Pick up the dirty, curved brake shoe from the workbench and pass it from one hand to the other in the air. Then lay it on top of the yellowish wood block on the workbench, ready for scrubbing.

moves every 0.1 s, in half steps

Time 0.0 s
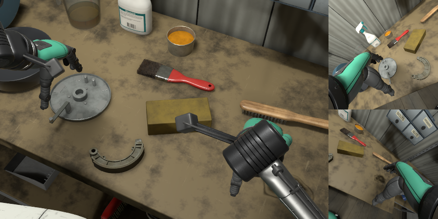C552 R536662344500600500546500589096t515488623i521606624m504606625r487607622l472604602e572650260 L446670395500600500455500411096t515512623i521394624m504394625r488393622l472396602e364665356

hold
hold
Li501500500r500511501l500502501
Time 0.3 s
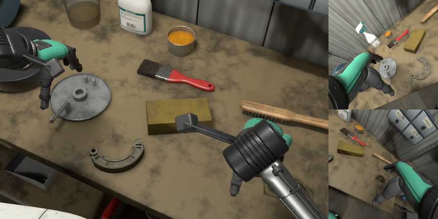C552 R536662344500600500546500589096t515488623i521606624m504606625r487607622l472604602e572650260 L446670395500600500455500411096t515512623i521394624m504394625r488394622l472396602e364665356

Li502500500m501500500r500542494l502524507
Li502500500m502500500r502563467l506554496
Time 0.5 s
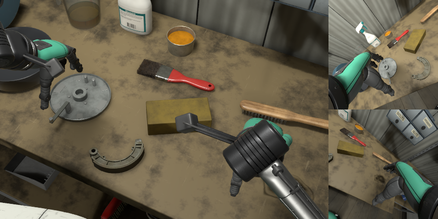C552 R536662344500600500546500589096t515488623i521606624m504606625r487607622l472604602e572650260 L446670395500600500455500411096t515512623i522395624m504394625r487412622l472403606e364665356

Lr503549448l507560468
Lr502521458l504537455
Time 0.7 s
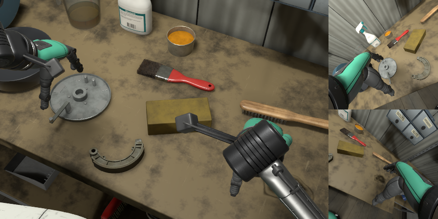C552 R536662344500600500546500589096t515488623i521606624m504606625r487607622l472604602e572650260 L446670395500600500455500411096t515512623i523394624m506394625r489458589l477452596e364665356

Ll501510466
Ll500500487
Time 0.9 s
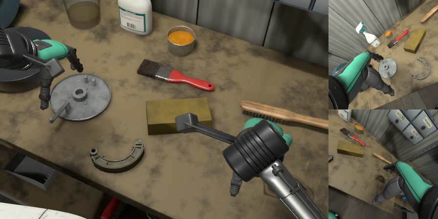C552 R536662344500600500546500589096t515488623i521606624m504606625r487607622l472604602e572650260 L446670395500600500455500411096t515512623i523394624m506394625r490460570l478462564e364665356

Lr500500498l501500496
Lr500500498l501500498
Ri501500500r500489501l500498501 Lr500500498
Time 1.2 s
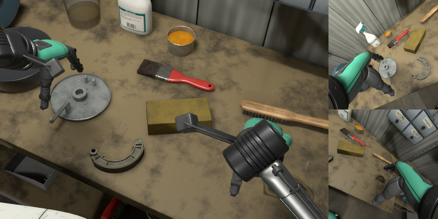C552 R536662344500600500546500589096t515488623i521606624m504606625r487607622l472604602e572650260 L446670395500600500455500411096t515512623i523394624m506394625r490460569l479462562e364665356

Ri502500500m501500500r500458494l502476507 Lr500500498
Rm502500500r502437467l506446496 Ll500499499
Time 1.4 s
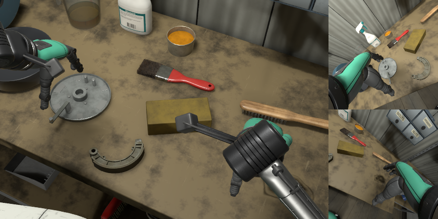C552 R536662344500600500546500589096t515488623i522605624m504606625r487588622l473597606e572650260 L446670395500600500455500411096t515512623i523394624m506394625r490461568l479462561e364665356

Rm502500500r503451448l507440468
Ri501500500l504463455 Lr500499499l500499499
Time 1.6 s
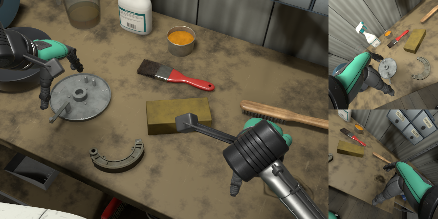C552 R536662344500600500546500589096t515488623i523605624m505606625r489549601l476560605e572650260 L446670395500600500455500411096t515512623i523394624m506394625r490461567l479462561e364665356

Rl501490466
Rl500500487
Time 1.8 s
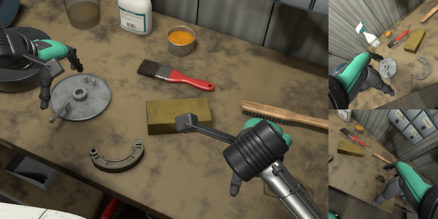C552 R536662344500600500546500589096t515488623i523605624m506606625r490539572l478537569e572650260 L446670395500600500455500411096t515512623i523394624m506394625r490460567l479461560e364665356

Ri500498501r500501495l501501494 Li501502501
Rt500506501i500491501m500494500 L500502498500504500500t500494501i500509501m500506500
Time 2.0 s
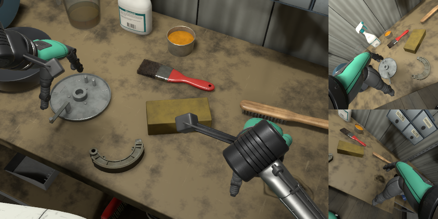C552 R536662344500600500546500589096t515488623i524605624m506606625r490540569l479538562e572650260 L446670395500600500455500411096t515512623i523395624m506394625r490460567l479461560e364665356

Rt500511501i500486501m500488500 L501506496502508500500t500489501i500514501m500512500
Rt500512501i500488500m500488500 L504510493504516499500t500488501i500512500m500512500
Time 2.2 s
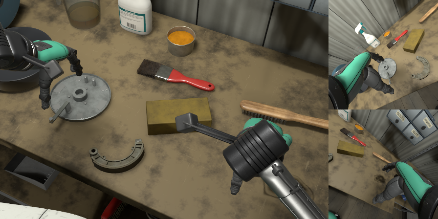C552 R536663344500600500546500589089t515494624i524595626m506600625r490540566l479539560e572650260 L446670395500600501452500412089t515506624i523404626m506400625r490460567l479461560e363666355

Rt500513500i500490500m500488500 L507514489507526497500t500487500i500510500m500512500
Rt500512500i500496500m500488500 L507518489507532497500t500488500i500504500m500512500
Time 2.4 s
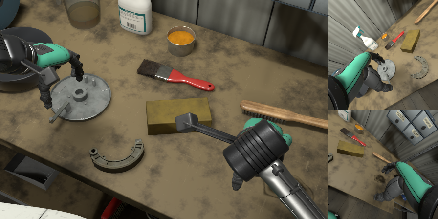C552 R536663344500600500546500589074t515502624i524589626m506592625r490540566l479539560e572650260 L447672394500600503444503417074t515498624i523411626m506408625r490460567l479461560e361666354

Rt500506500i500496500m500495500 L505520489507534497500t500494500i500504500m500505500
Rt500504500i500496500m500495500 L505518489507536495500t500496500i500504500m500505500
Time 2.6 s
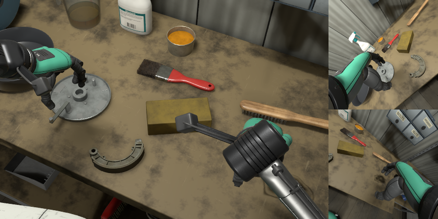C552 R536663344500600500545500589063t515508624i524587626m506586625r490540566l479539560e572650260 L448674393502600505434505425063t515492624i523413626m506414625r490460567l479461560e358667351

Rt500504500i500499500m500498500 L507518489509536496500t500496500i500501500m500502500r500500499
Rt500513499i500496500m500494499r500500497l500501498 L505516489509536498500t500487499i500504500m500506499r500500497l500500498
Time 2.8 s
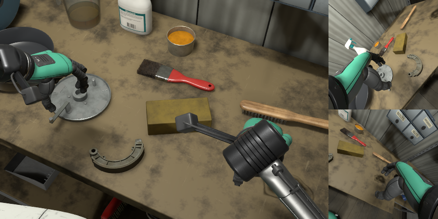C552 R536663344500600500545500589061t515509624i524584626m506585625r490540566l479539560e572650260 L448676392503600507427507432060t515491624i523415626m506415625r490460567l479461560e355667349

Rt500503500i500499500m500498500r500500499l500501500 L505516489507536497500t500497500i500501500m500502500r500500499l500500499
Rt500497500m500501500r500500501 L504516491507536497500t500503500m500499500r500500501l500500501
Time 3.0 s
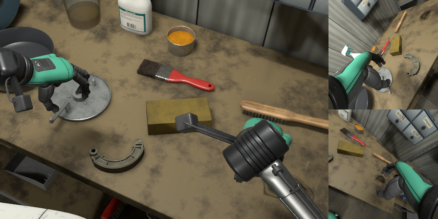C552 R536663344500600500546500589051t515516624i524583626m506582625r490540565l479539559e572650260 L449677391505599510418510443051t515484624i523417626m506418625r490460565l478461559e353667347

Rl500500501 L504516491507534497500l500500501
L504514491507534495500
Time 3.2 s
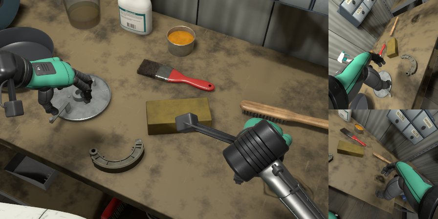C552 R536663344500600500546500589056t515512624i524583626m506583625r490540566l479540560e572650260 L450680389508599512410512457056t515488624i523417626m506417625r490460566l478461560e351667346

L504514491507536495500
L504516491509536498500
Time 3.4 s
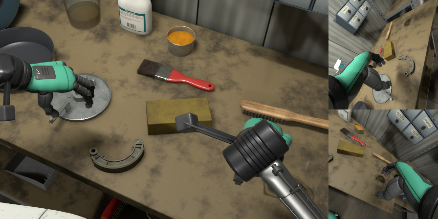C552 R536663344500600500546500589058t515511624i524583626m506584625r490540566l479539560e572650260 L450681388511598513406515470058t515489624i523417626m506416625r490460566l478461560e350667344

L504516491509536498500
L504514493507536497500
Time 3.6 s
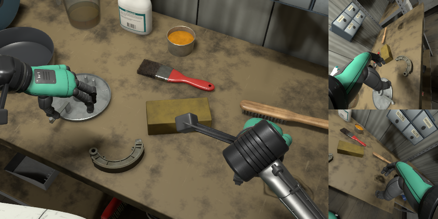C552 R536663344500600500546500589058t515511624i524583626m506584625r490540566l479539560e572650260 L451683388513598515403516480058t515489624i523417626m506416625r490460566l478461560e349667344

L502514492507536497500
L504514493507536497500
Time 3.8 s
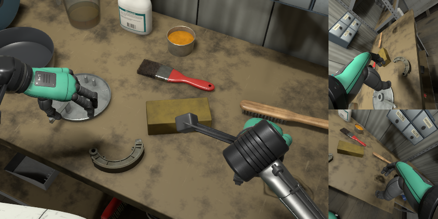C552 R536663344500600500546500589058t515511624i524583626m506584625r490540566l479539560e572650260 L451684387516598515402517494058t515489624i523417626m506416625r490460566l478461560e349668343

L504514491507536497500
L504514493507536497500
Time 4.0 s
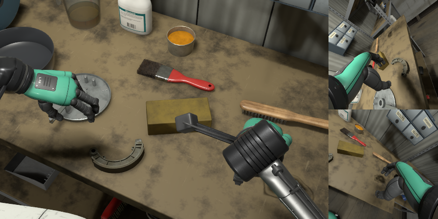C552 R536663344500600500546500589058t515511624i524583626m506584625r490540566l479539560e572650260 L452686386520597515402518511058t515489624i523417626m506416625r490460566l478461560e350669344

L502514492509536498500e507510506
L504512493509536498500
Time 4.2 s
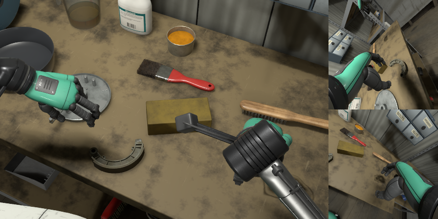C552 R536663344500600500546500589058t515511624i524583626m506584625r490540566l479539560e572650260 L452687385522596515404519522058t515489624i523417626m506416625r490460566l478461560e351671345

L504512493507534497500
L504514493507534497500
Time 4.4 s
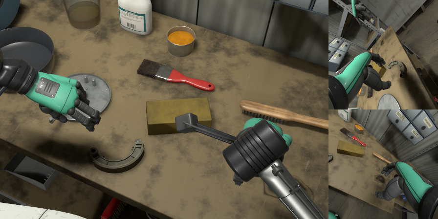C552 R536663344500600500546500589058t515511624i524583626m506584625r490540566l479539560e572650260 L453689384526595515409519538058t515489624i523417626m506416625r490460566l478461560e353672346

L504514493509536498500
L504514493509536498500
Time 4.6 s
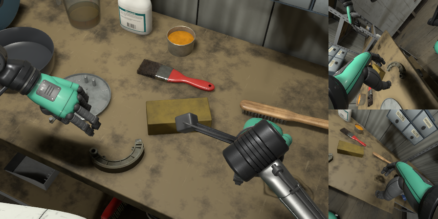C552 R536663344500600500546500589058t515511624i524583626m506584625r490540566l479539560e572650260 L453690383529595514415518550058t515489624i523417626m506416625r490460566l478461560e355675347

L504514493506536499500
L504514493506536499500
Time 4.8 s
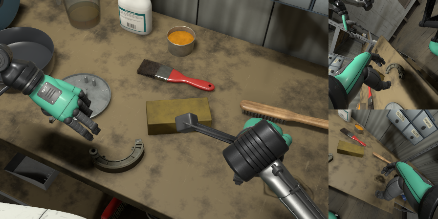C552 R536663344500600500546500589058t515511624i524583626m506584625r490540566l479539560e572650260 L453692383531594513421518559058t515489624i523417626m506416625r490460566l478461560e358677349

L504514493507536497500
L504514493509536498500
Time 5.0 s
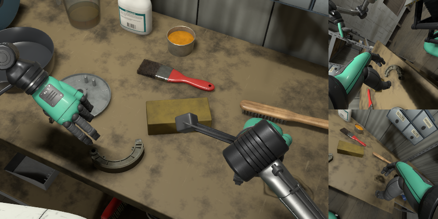C552 R536663344500600500546500589058t515511624i524583626m506584625r490540566l479539560e572650260 L454693382534593511432516572058t515489624i523417626m506416625r490460566l478461560e360679351

L503514495509536498500
L505512495506534499500
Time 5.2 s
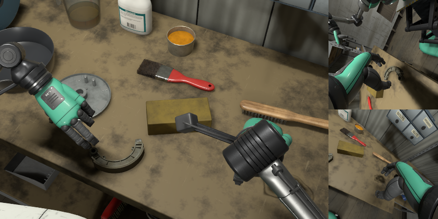C552 R536663344500600500546500589058t515511624i524583626m506584625r490540566l479539560e572650260 L455695381536593509443514581058t515489624i523417626m506416625r490460566l478461560e363680352

L506514493506534499500e527504514
L506514493509536498500
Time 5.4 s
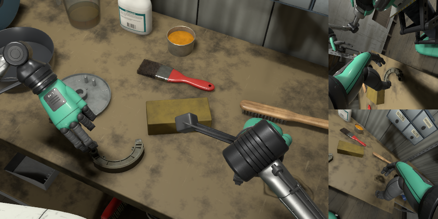C552 R536663344500600500546500589058t515511624i524583626m506584625r490540566l479539560e572650260 L455696381537593507451513586058t515489624i523417626m506416625r490460566l478461560e367681354

L503514495509536498500
L505516495507536497500
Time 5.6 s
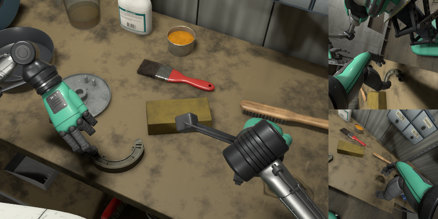C552 R536663344500600500546500589058t515511624i524583626m506584625r490540566l479539560e572650260 L456698380539592504467510594058t515489624i523417626m506416625r490460566l478461560e370682355

L505514495507536497500
L505514495508536500500
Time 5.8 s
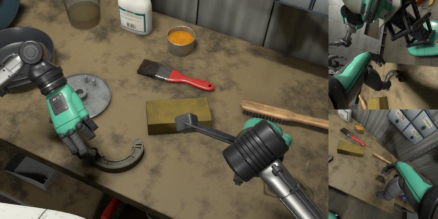C552 R536663344500600500546500589058t515511624i524583626m506584625r490540566l479539560e572650260 L456700379541591501480508598058t515489624i523417626m506416625r490460566l478461560e373683356

L507516495508534500500
L507516495509534498500e526498512
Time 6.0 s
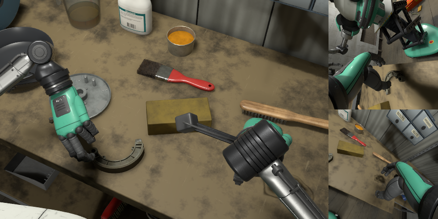C552 R536663344500600500546500589058t515511624i524583626m506584625r490540566l479539560e572650260 L457701379541591499493505600058t515489624i523417626m506416625r490460566l478461560e377683358

L507518495507534497500e520488513
L507516497507528497500e516484512
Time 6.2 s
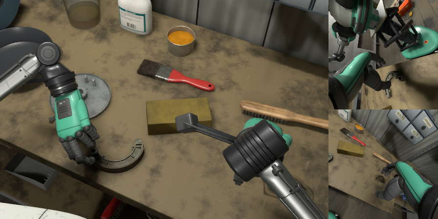C552 R536663344500600500546500589058t515511624i524583626m506584625r490540566l479539560e572650260 L458703378542591496503503600058t515489624i523417626m506416625r490460566l478461560e379682359

L507514497504520499500e510488509
L505510497502510500500e505490505
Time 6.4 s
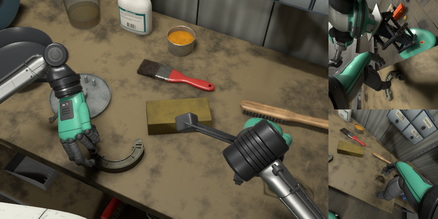C552 R536662344500600500546500589058t515511624i524583626m506584625r490540566l479539560e572650260 L458704378542591494512501599058t515489624i523417626m506416625r490460566l478461560e380681360

L502504498502504500500e500492502
Le498492502
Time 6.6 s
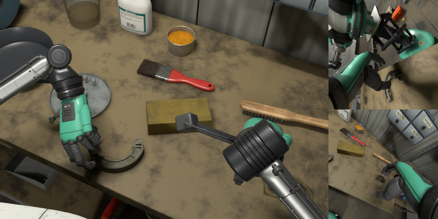C552 R536662344500600500546500589058t515511624i524583626m506584625r490540566l479539560e572650260 L459705378541591493516500599058t515489624i523417626m506416625r490460566l478461560e380680360

hold
hold
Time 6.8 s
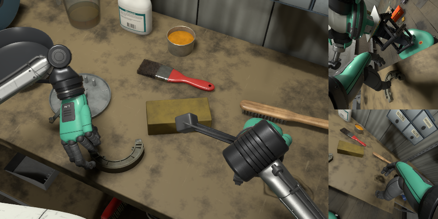C552 R536663344500600500546500589058t515511624i524583626m506584625r490540566l479539560e572650260 L459705378541591494516500599058t515489624i523417626m506416625r490460566l478461560e380680360

hold
L500504500t500496500i500503500m500503500
L506518499t500494500i500505500m500505500
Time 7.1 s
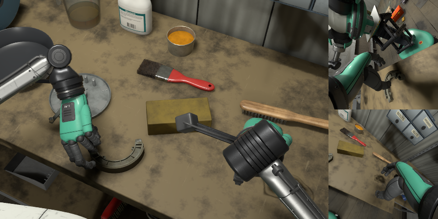C552 R536663344500600500546500589058t515511624i524583626m506584625r490540566l479539560e572650260 L459706378542591494516500599056t515489624i523417626m506417625r490460566l478461560e380680360

L513534497
L518546494498498500500t500496500i500505500m500505500
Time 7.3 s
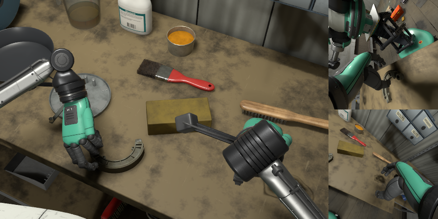C552 R536663344500600500546500589058t515511624i524583626m506584625r490540566l479539560e572650260 L460709377542591494516500599049t515485624i523421626m506421625r490460566l478461560e381681360

L520552494t500496500i500505500m500505500
L517546496i500505500m500505500
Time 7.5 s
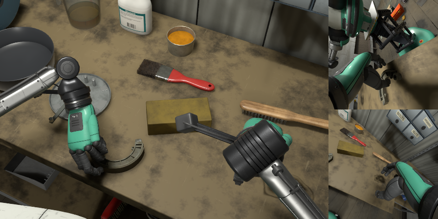C552 R536663344500600500546500589058t515511624i524583626m506584625r490540566l479539560e572650260 L462715377542591493515501599043t515482624i523424626m506424625r490460566l478461560e382683360

L515534497t500497500i500506500m500505500
L509520498t500496500i500506500m500505500
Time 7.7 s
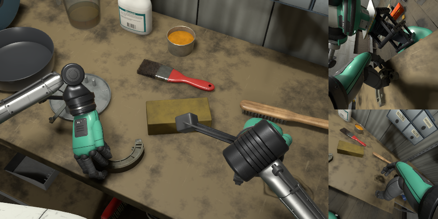C552 R536663344500600500546500589058t515511624i524583626m506584625r490540566l479539560e572650260 L464719376542591493515501599038t515481624i523427626m506427625r490460566l478461560e383685359

L504512499i500505500m500505500
R500500500 L502510500t500496500i501505500m501505500
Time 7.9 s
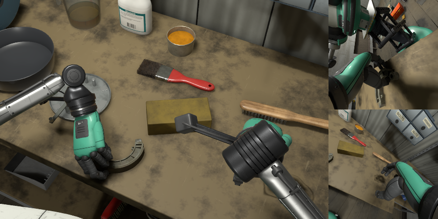C552 R535662343500600500545500589058t515511624i524583626m506584625r490540566l479539560e572650260 L464719376542591493515501599033t515478624i523430625m506430625r490460566l478461560e383685359

L502506502t500496500i501505500m501505500
L499504504t500496500i501505500m500505500
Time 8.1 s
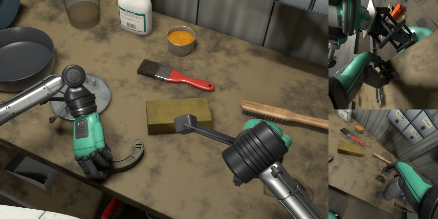C552 R535662343500600500546500589058t515511624i524583626m506584625r490540566l479539560e572650260 L464719376542591493515501599029t515476624i524430626m507433625r490460566l478461560e383685359

Lt500496500i500506500m500505500
Lt499500500i500507499m499500500
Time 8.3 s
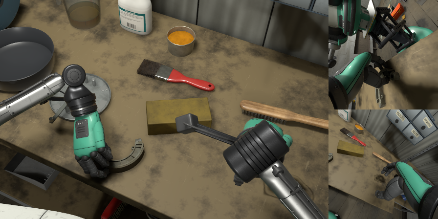C552 R536663343500600500546500589058t515511624i524583626m506584625r490540566l479539560e572650260 L464719376542591493515501599027t515475625i524431626m506435626r490460566l478461560e383685359

L499504504i500508500
L499502504i500507499m500499499
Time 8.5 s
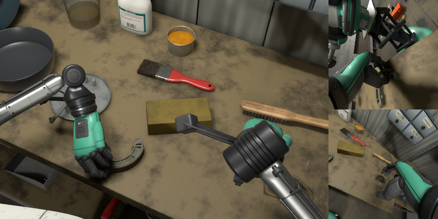C552 R536662343500600500546500589058t515511624i524583626m506584625r490540566l479539560e572650260 L464719376542591493515501599026t515476625i523435626m506434626r490460566l478461560e383685359

Li500507500
Li500508499
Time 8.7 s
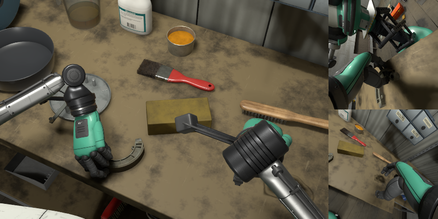C552 R536662344500600500546500589058t515511624i524583626m506584625r490540566l479539560e572650260 L464719376542591493515501599025t515476625i524437626m506433625r490460566l478461560e383685359

L498502502t501492498i500505498m500503499r500500499
Lt502480495i499509496m500508497r500500497l501500498
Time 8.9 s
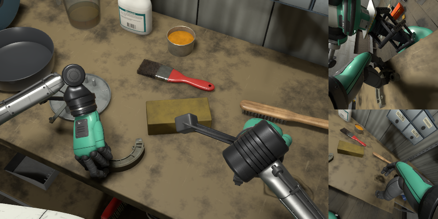C552 R536662344500600500545500589058t515511624i524583626m506584625r490540566l479539560e572650260 L464718376542591493515501599025t514477625i524439626m506434625r490460566l478461560e383685359

Lt503470490i498512494m499512495
R500500502 L500500502t503471490i497514495m499512496r500500497l501499497
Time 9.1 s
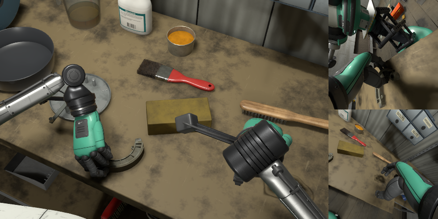C552 R536662344500600500545500589058t515511624i524583626m506584625r490540566l479539560e572650260 L464719376542591493515501599021t515473624i524439625m506435624r490460564l479461558e383685359

R491500510500494498500 L500494500i497515495r500500497
R479502520498488498500 L500482500r500500497l501500498
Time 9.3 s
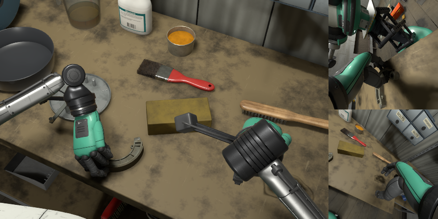C552 R535662345501600500544500590058t515511624i524583626m506584625r490540566l479539560e572650261 L464718376542591493515501599020t515472624i523438626m506436625r490460562l479460556e383685359

R466504533499478496500 L502464500t502482495i499512496m500508497r500500497l500500498
R455504543499470496500 L508450500500502498500r500500497l500500498
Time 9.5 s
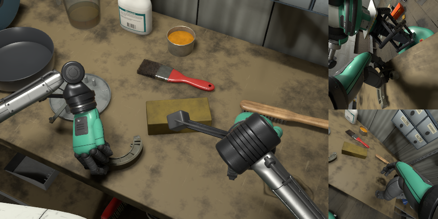C552 R532663348502600500537500593058t515511624i524583626m506584625r490540566l479539560e571650265 L464715376542591493515501599021t515473624i524438626m506436625r490460561l479460555e383684360

R453502547499466494500 L517442496504504493500l500500498
R453500547499464494500 L528440494505506489500t501479494m500509496r500499497l500499498
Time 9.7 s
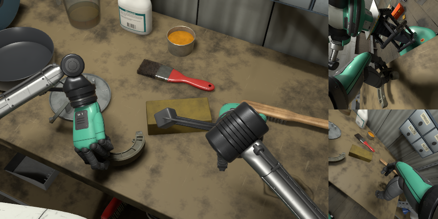C552 R528663352503600499528500596058t515511624i524583626m506584625r490540566l479539560e569650270 L466711376543590493516500599021t515473624i524438626m506436625r490460559l479460554e385683361

R455500543499464494500 L539446490505508485500t502476492i497513495m500510495l500499498
R458500540499464494500 L547454490508508481500t502474491i497515495m499511495l500499498
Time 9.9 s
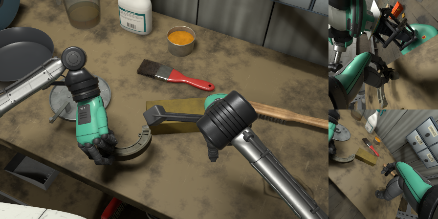C552 R522663358507600499512500599058t515511624i524583626m506584625r490540566l479539560e567650275 L470703375548588494519496598021t515473624i524439625m506436625r490459557l478459552e387681362

R459502538499462494500e482494533 L552462489509510479500t502473490m499512494r500499499
R461502536499462494500 L556466490509510479500m499512495l500499499
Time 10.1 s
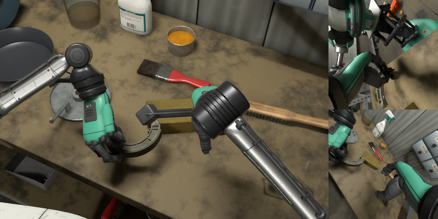C552 R517664362509600499498501600058t515511624i524583626m506584625r490540566l479539560e565649279 L476699374554584495522492597020t515473624i524438626m506436625r490459557l478459551e390681363

R465504535499464494500 L558470490509510479500i498516494r499498499
R468508532499464494500 L558472489509510479500e533492508
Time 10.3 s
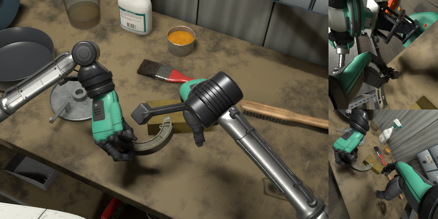C552 R515664365511599500487501599058t515511624i524583626m506584625r490540566l479539560e563649283 L481696373558581495524488596020t515473624i524438626m506436625r490458556l478458551e394681363

R473512529499464494500 L558470490508508481500
R479516522499468494500 L553468492507508485500
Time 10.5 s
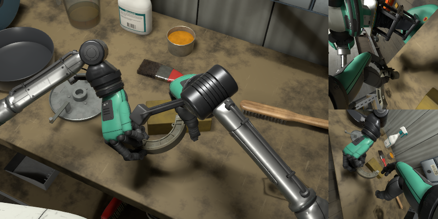C552 R511665369515599501471503596058t515511624i524583626m506584625r490540566l479539560e561650286 L489692372565576496527482595020t515473624i525439626m506436625r490457556l478458551e398679364

R489516514501476496500 L539472492505506489500
R495514505500484498500 L522480495502502492500
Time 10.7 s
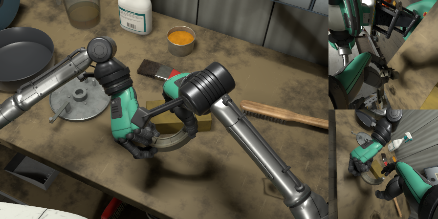C552 R509667371516599503462504592058t515511624i524583626m506584625r490540566l479539560e560651287 L494689371568573495529480594020t515473624i525439626m506436625r490457556l478458551e402678364

R498508500500492500500 L511490496
R498502500500496500500 L502494498502500498500
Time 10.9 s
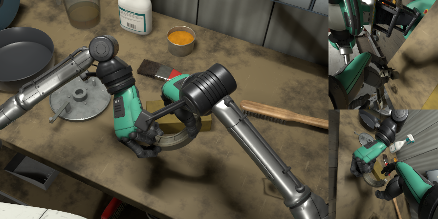C552 R509668371516599503458504591058t515511624i524583626m506584625r490540566l479539560e560652287 L495688371569572495528479594020t515473624i525439626m506436625r490457556l478458551e403678364

L500498500
hold
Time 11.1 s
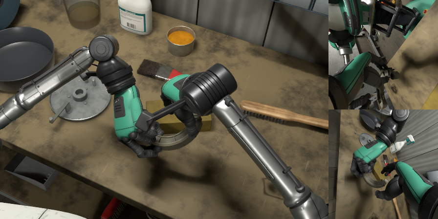C552 R509668372516599503458504591058t515511624i524583626m506584625r490540566l479539560e560652287 L495688371569572496528478593020t515473624i525439626m506436625r490457556l478458551e403678365

hold
R500502498t500501500
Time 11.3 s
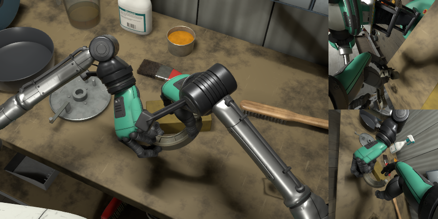C552 R509668372516599503458504591058t515511624i524583626m506584625r490540566l479539560e560652287 L495688371569572496528478593020t515473624i525439626m506436625r490457556l478458551e403678364

R504516501502498500500t500506500i500495500m500495500
R507532504502494500500
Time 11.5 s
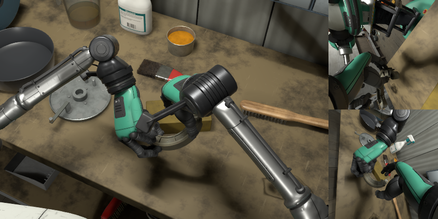C552 R509669372516599504458504591057t515511624i524583626m506584625r490540566l479539560e561653287 L495688371569572496528478593020t515473624i525439626m506436625r490457556l478458551e403678364

R509544506502492502500t500505500m500495500
R511550507502494502500t500504500i500495500m500495500
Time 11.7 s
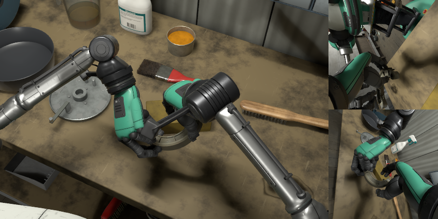C552 R510674372515599505455503589048t515516624i524579626m506579625r490540566l479539560e561656286 L495688371569572496528478593020t515473624i525439626m506436625r490457556l478458551e403678365

R509546506t500504500i500494500m500495500
R505536503502498500500i500494500m500495500
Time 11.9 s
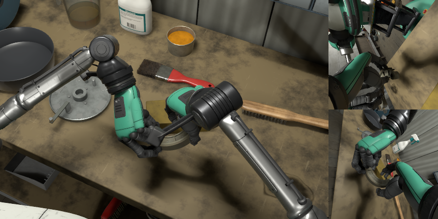C552 R511680373515599505454502589042t515518624i524575626m506575625r490540566l479539560e562659285 L496688371569572496528478593020t515473624i525439626m506436625r490457556l478458551e403678365

R504522501t500504500i500494500m500495500
R502512500i500494500m500495500
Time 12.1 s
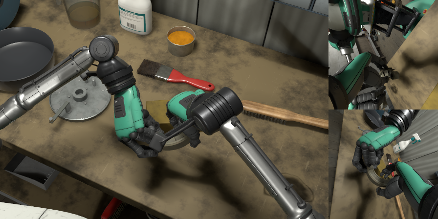C552 R512682373515599506453502588037t515520624i524571626m506572625r490540566l479539560e563660284 L495688371569572496528478593020t515473624i525439626m506436625r490457556l478458551e403678365

R500506500t500504500i500494500m500495500
Rt500504500i500494500m500495500
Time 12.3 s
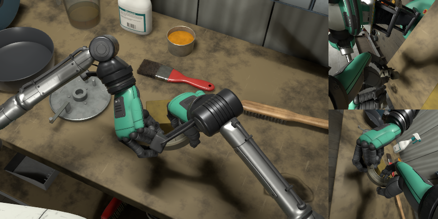C552 R512683374515599506453502588031t515522624i524567626m506569625r490540566l479539560e563661284 L495688371569572496528478593020t515473624i525439626m506436625r490457556l478458551e403678365

Rt500504500i500494500m500495500
Rt500504500i500494500m501500500
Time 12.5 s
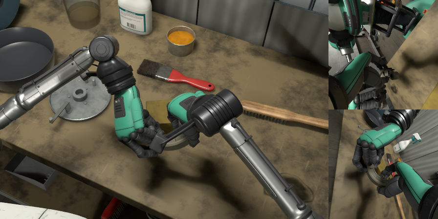C552 R512683374515599506453502588026t515525624i524564626m506567625r490540566l479539560e563661284 L495688371569572496528478593020t515473624i525439626m506436625r490457556l478458551e403678364

Rt500504500i500493500m500501500
Rt500509498i499494498m500495498r500500499l500500499
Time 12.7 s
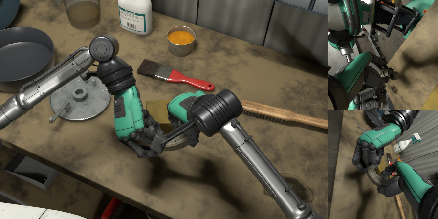C552 R512683374515599506453502588025t515525625i524562627m506567625r490540566l479539560e563661284 L495688371569572496528478593020t515473624i525439626m506436625r490457556l478458551e403678365

Rt501520494i498489495m499489496r500500497l500500497
Rt503528490i497485494m499486495
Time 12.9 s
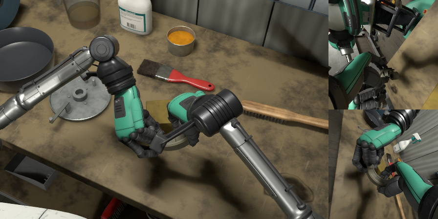C552 R512683374515599506453502588022t515527624i524562626m506565625r490540565l479539558e563661284 L495688371569572496528478593020t515473624i525439626m506436625r490457556l478458551e403678365

Rr500500497l501500497
Rt503528490i498484494m500487495r500500497
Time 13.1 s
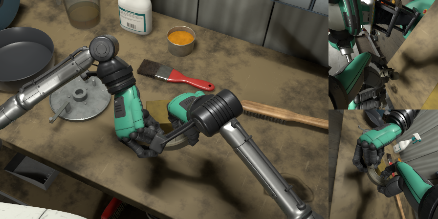C552 R512683374515599506453502588021t515527624i523562626m506565625r490540563l479540556e563661284 L495688371569572496528478593020t515473624i525439626m506436625r490457556l478458551e403678365

Rr500500497l501501498
Rr500500497l500501498
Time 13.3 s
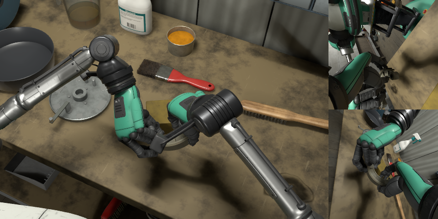C552 R512683374515599506453502588021t515528624i524562626m507565625r490540560l479540554e563661284 L495688371569572496529478593020t515473624i525439626m506436625r490457556l478458551e403678365

hold
Rr500501497l500500498 Li496516494m500513494
hold
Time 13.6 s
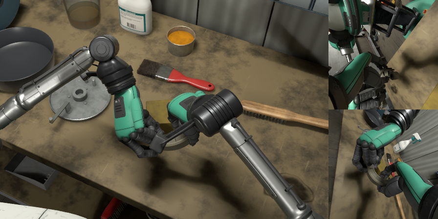C552 R512683374515599506453502588021t515528624i524562626m507565625r491540559l479541553e563661284 L495688371569572496528478593020t515473624i525439626m506436625r490457556l478458551e403678365

Rl500501498
Rr499501498
R500498498
hold
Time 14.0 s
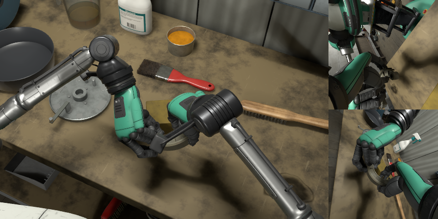C552 R512683374515599506453502588021t515528624i524562626m507565625r490541557l478541552e563661284 L495688371569572496528478593020t515473624i524439626m506436625r490457556l478458551e403678364

Rt504527490r500502499
hold
hold
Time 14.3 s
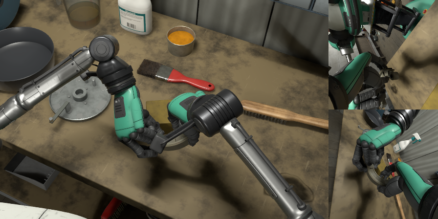C552 R512683373515599506453502588021t516528624i524562626m507565625r490543556l478542551e563661284 L495688371569572496528478593020t514473624i524439626m506436625r490457556l478458551e403678364

L498498500t501486496i498508497m500507497
Lt501500500i500500501m500501500
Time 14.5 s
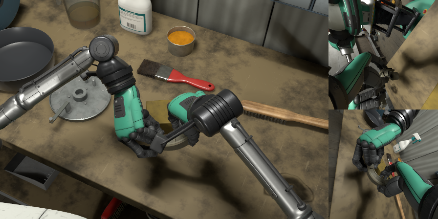C552 R512683373515599506453502588021t516528624i524562626m507565625r490543556l478542551e563661284 L495688371569572496528478593021t514473624i524439626m506436625r490457556l478458551e403678365

L498496500t500501500i500499500m500499500
L498496500t500501500i500498500m500498500
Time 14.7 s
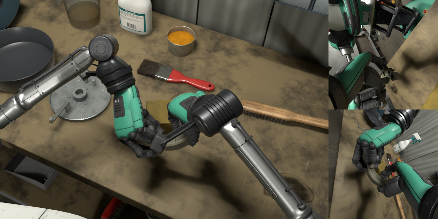C552 R512683373515599506453502588021t516527624i524562626m507565625r490543556l478542551e563661284 L495688371569572496528478593024t514475624i524437626m507434625r490457556l478458551e403678365

L496496499t500501499i500498499m500498499
L494494499t500502500i500497500m500497500
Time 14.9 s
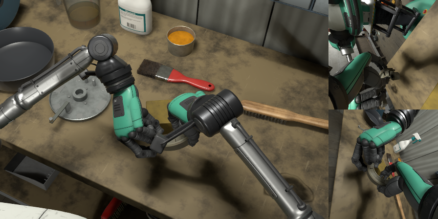C552 R512683373515599506453502588021t516527624i524562626m507565625r490543556l478542551e563661284 L495687371569572496528478593026t514476624i524436626m507433625r490457556l478458551e403678365

L485486501t500507500i500490500m500492500r500501504l501502502
R500500502 L475474503t500507501i500489500m500492501l500501503
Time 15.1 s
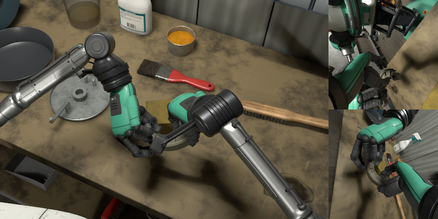C552 R512683374515599506453502588021t516527624i524562626m507565625r490543556l478542551e563661284 L493686371569572496528478593036t514480624i524430626m507428625r490458558l478459552e402678365

R501504513499500504500 L459460509t501504500r501503504l501502506
R504510528497502505500e491500514 L447452519r500501505l500501504
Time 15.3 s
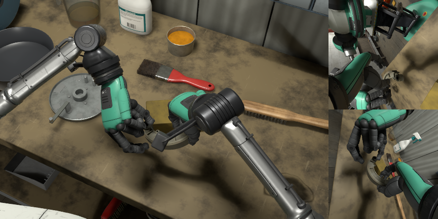C552 R512684375513599505453501588021t516527624i524562626m507565625r490543556l478542551e562661285 L488681373569572496528478593042t515482624i524425626m507425626r490460561l478460556e399676365

R508520555495502511500e479504528 L440456529r500501505e464472504
R513526579494502519500 L440462540r500500504l500500502e460462503
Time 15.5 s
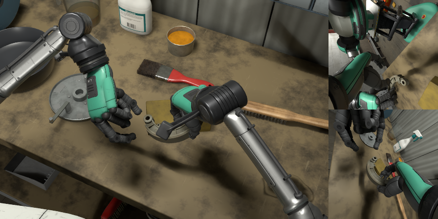C552 R513687382508600503454501589021t516527624i524562626m507565625r490543556l478542551e560661288 L482676376569572496528478593042t515482624i524424626m507425626r490460564l478460557e395674365

R518532594492502525500 L443466544e467464503
R521534599492502527500 L447470543l501500502e473470500
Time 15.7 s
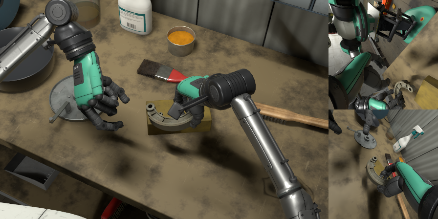C552 R515690392499600499454500589021t516527624i524562626m507564625r490543556l478542551e555663293 L475673381569572496528478593042t515482624i524424626m507425626r490460565l478460558e392670366

R519538590492504527500 L462478530r500500501e482474500
R515540577492504525500 L476484515e484480498
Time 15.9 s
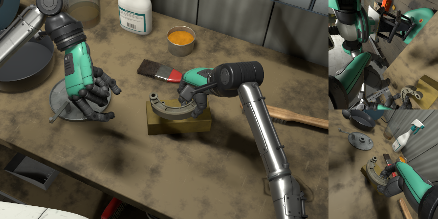C552 R516695401489599495455500590021t516527624i524562626m507564625r490543556l478542551e548664300 L472671384569572496528478593042t515482624i524424626m507425626r490460566l479460559e390667366

R512540556496502520500 L487492505500500500500e492488500
R505536532497502512500
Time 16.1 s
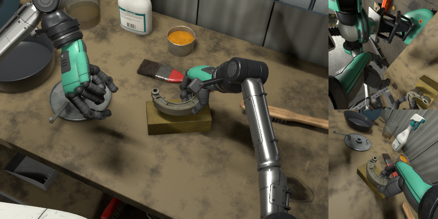C552 R517698406483598493456499590021t516527624i524562626m507564625r490543556l478542551e540664306 L471670385569572496528478593042t515482624i524424626m507425626r490460566l479460559e388665366

R503526513501502506500 L500498500
R501512504
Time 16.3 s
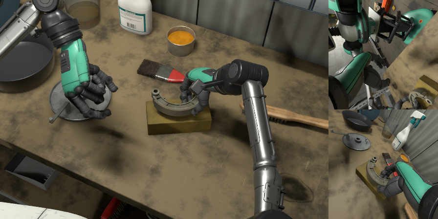C552 R517702408480598493456498590021t516527624i524562626m507564625r490543556l478542551e538665307 L471670385569572496528478593042t515482624i524424626m507425626r490460566l479460559e388665366

R502502500
R500500500500500500500
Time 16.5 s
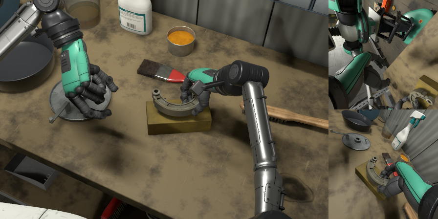C552 R517702408480598493456497590021t516527624i524562626m507564625r490543556l478542551e538666307 L471670385569572496528478593042t515482624i524424626m507425626r490460566l479460559e388665366

hold
hold
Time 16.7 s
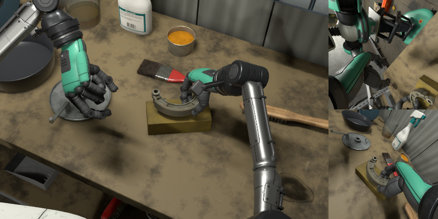C552 R517702408480598493456498590021t516527624i524562626m507564625r490543556l478542551e537666308 L471670385569572496528478593042t515482624i524424626m507425626r490460566l479460559e388665366

hold
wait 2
R500496498
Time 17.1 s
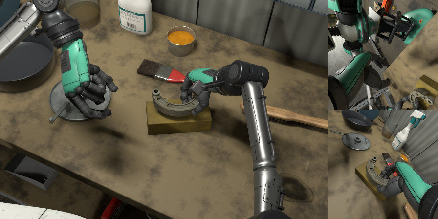C552 R517702408480598493456498590021t516527624i524562626m507564625r490543556l478542551e537666308 L471670385569572496528478593042t515482624i524424626m507425626r490460566l479460559e388665366

hold
hold
R500498500
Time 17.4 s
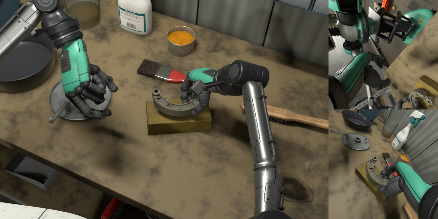C552 R518702408480598493457498590021t516527624i524562626m507564625r490543556l478542551e538666307 L471670385569572496528478593042t515482624i524424626m507425626r490460566l479460559e388665366

R500500500500498500500
R500504502498496498500
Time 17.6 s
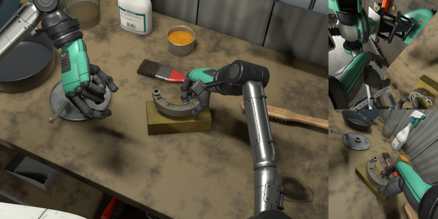C552 R518702408481598493456498590021t516527624i524562626m507564625r490543556l478542551e537665308 L471670385569572496528478593042t515482624i524424626m507425626r490460566l479460559e388665366

R500506502498496498500
R500506502499494496500
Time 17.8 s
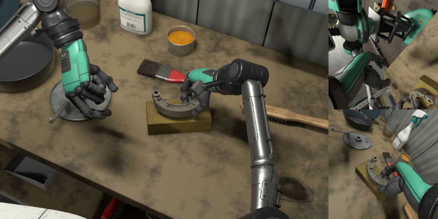C552 R518703408482598492454499589021t516527624i524562626m507564625r490543556l478542551e536665309 L471670385569572496528478593042t515482624i524424626m507425626r490460566l479460559e388665366

R500508502499494496500
R499508504499496496500
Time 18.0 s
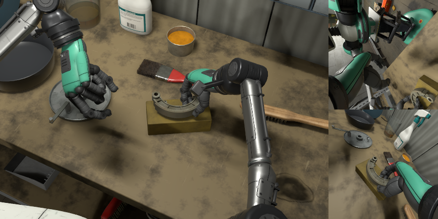C552 R518704408483598491453500588021t516527624i524562626m507564625r490543556l478542551e534664310 L471670385569572496528478593042t515482624i524424626m507425626r490460566l479460559e388665366

R500506502498496498500
R500506500
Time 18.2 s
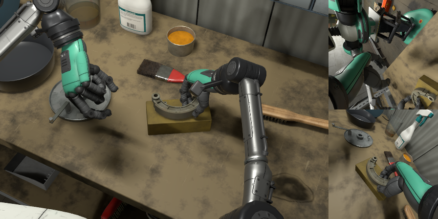C552 R518705409485598490452501588021t516527624i524562626m507564625r490543556l478542551e532664311 L471670385569572496528478593042t515482624i524424626m507425626r490460566l479460559e388665366

R500508500
R500510500
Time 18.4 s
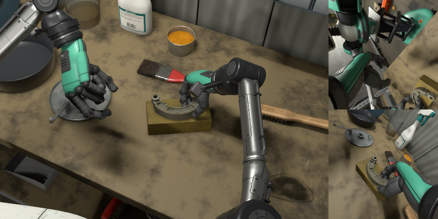C552 R518706409485598490451501587021t516527624i524562626m507564625r490543556l478542551e531664311 L471670385569572496528478593042t515482624i524424626m507425626r490460566l479460559e388665366

R500508500
R500508498t502528490m499488496
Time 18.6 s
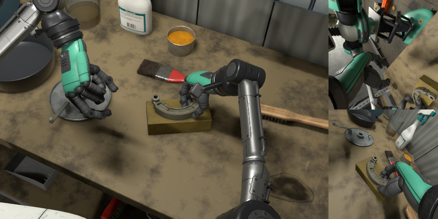C552 R518707409485598490451501587021t516527624i524562626m507564624r490543556l478542551e531664311 L471670385569572496528478593042t515482624i524424626m507425626r490460566l479460559e388665366

R500500500
hold
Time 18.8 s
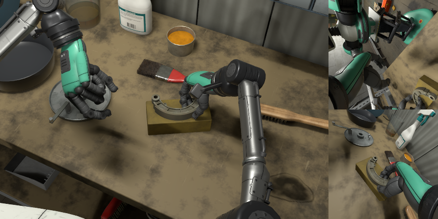C552 R518707409485598490451501587021t516527624i524562626m507564625r490543556l478542551e531664311 L471670385569572496528478593042t515482624i524424626m507425626r490460566l479460559e388665366

R500500500
hold
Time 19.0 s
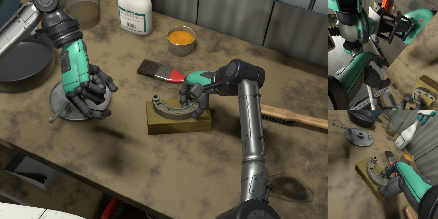C552 R518706409485598490451501587021t516527624i524562626m507564625r490543556l478542551e531664311 L471670385569572496528478593042t515482624i524424626m507425626r490460566l479460559e388665366

hold
hold
R500500498t502527490m499489496
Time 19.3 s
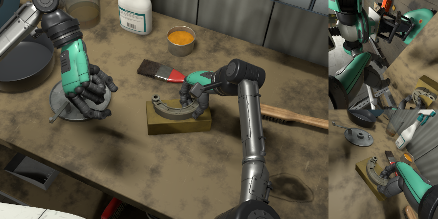C552 R518706409485598490451501587021t516527624i524562626m507564625r490543556l478542551e531664311 L471670385569572496528478593042t515482624i524424626m507425626r490460566l479460559e388665366

Rt501513497i498492498m499495499
R500498498t500499500i500501500m500499500
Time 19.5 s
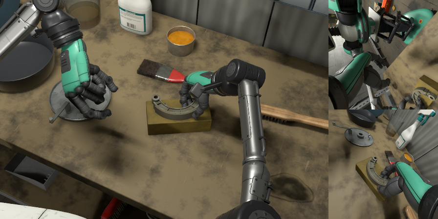C552 R518706409485598490451501587022t516526624i524562626m507564625r490543556l478542551e531664311 L471670385569572496528478593042t515482624i524424626m507425626r490460566l479460559e388665366

Rm500501500
R502498500t500499500i500502500m500502500
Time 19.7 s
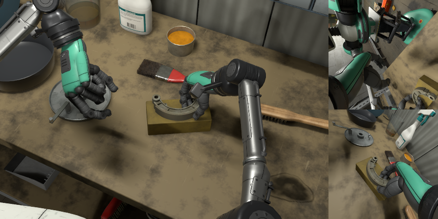C552 R518706409485598490451501587024t516525625i524563626m507565625r490543556l478542551e531664311 L471670385569572496528478593042t515482624i524424626m507425626r490460566l479460559e388665366

R500496500t500499500i500502500m500503500
R500490500t500498500i500503500m500504500
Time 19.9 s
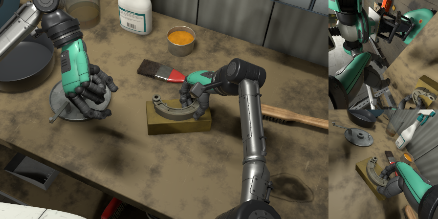C552 R518706409485598490451501587026t516524625i524564626m507567625r490543556l478542551e531664311 L471670385569572496528478593042t515482624i524424626m507425626r490460566l479460559e388665366

R502474500t500492500i500510500m500508500r500499502l500499503
R504454499t499493500i500511500m500508500r500498506
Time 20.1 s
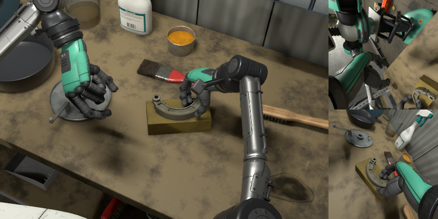C552 R518703409485598490451501587037t516520625i524570626m507572625r490542557l478541553e531663311 L471670385569572496528478593042t515482624i524424626m507425626r490460566l479460559e388665366

R502428492t499496500r500499504l501497504
R496410483r500497504l501499504
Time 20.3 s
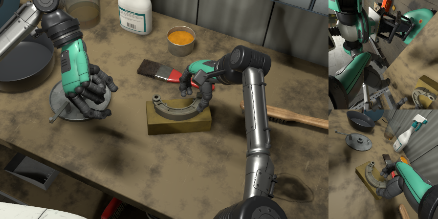C552 R518694408485598490451501587043t515517625i524576626m507575625r490541561l479539555e532660311 L471670385569572496528478593042t515482624i524424626m507425626r490460566l479460559e388665366

R490408471r500498504l500499504
R487416466
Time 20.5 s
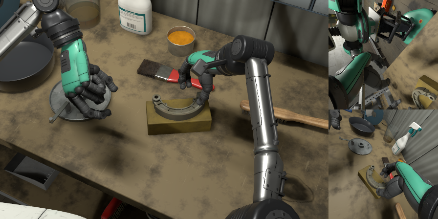C552 R517685404485598490451501587043t515517625i524576626m507576625r490539563l478539558e536657309 L471670385569572496528478593042t515482624i524424626m507425626r490460566l479460559e388665366

R490436473r500500502l500500502
R493458484r500500502
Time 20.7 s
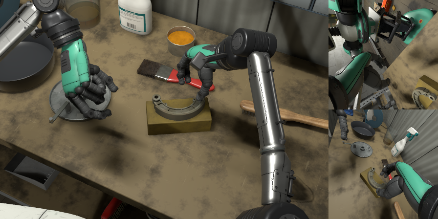C552 R516679402485598491451501587043t515517625i524576626m507576625r490539564l478539559e539656307 L471670385569572496528478593042t515482624i524424626m507425626r490460566l479460559e388665366

R497480493
Rr500501501
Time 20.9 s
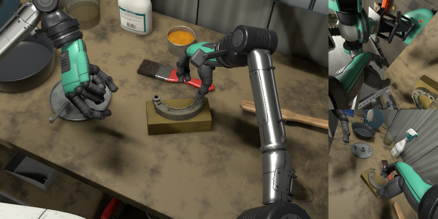C552 R516677401485598490451501587043t515517625i524576626m507576625r490539566l478539559e539655307 L471670385569572496528478593042t515482624i524424626m507425626r490460566l479460559e388665366

hold
hold
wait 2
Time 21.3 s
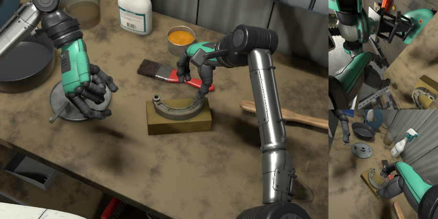C552 R516677401485598490451501587043t515517625i524576626m507576625r490540566l478539559e539655307 L471670385569572496528478593042t515482624i524424626m507425626r490460566l479460559e388665366

R498500500
hold
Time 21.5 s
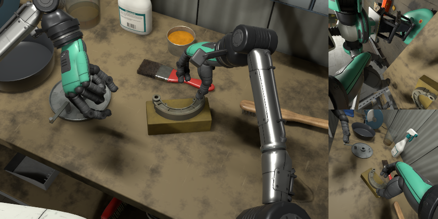C552 R516677401485598490451501587043t515517625i524576626m507576625r490540566l478539559e539655307 L471670385569572496528478593042t515482624i524424626m507425626r490460566l479460559e388665366

hold
hold
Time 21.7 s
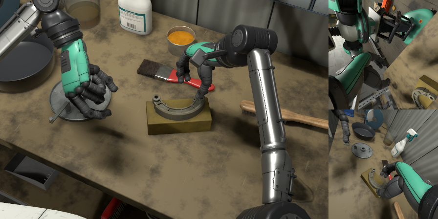C552 R516677402485598490451501587043t515517625i524576626m507576625r490540566l478539559e539655307 L471670385569572496528478593042t515482624i524424626m507425626r490460566l479460559e388665366

hold
hold
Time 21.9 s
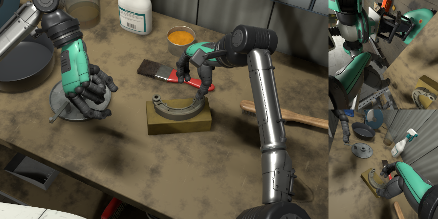C552 R516677401485598490451501587043t515517625i524576626m507576625r490540566l478539559e539655307 L471670385569572496528478593042t515482624i524424626m507425626r490460566l479460559e388665366

hold
hold
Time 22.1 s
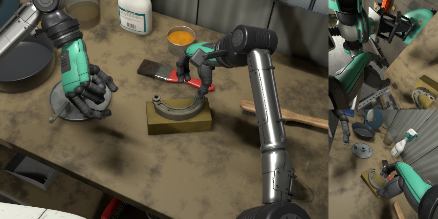C552 R516677401485598490451501587043t515517625i524576626m507576625r490540566l478539559e539655307 L471670385569572496528478593042t515482624i524424626m507425626r490460566l479460559e388665366

done
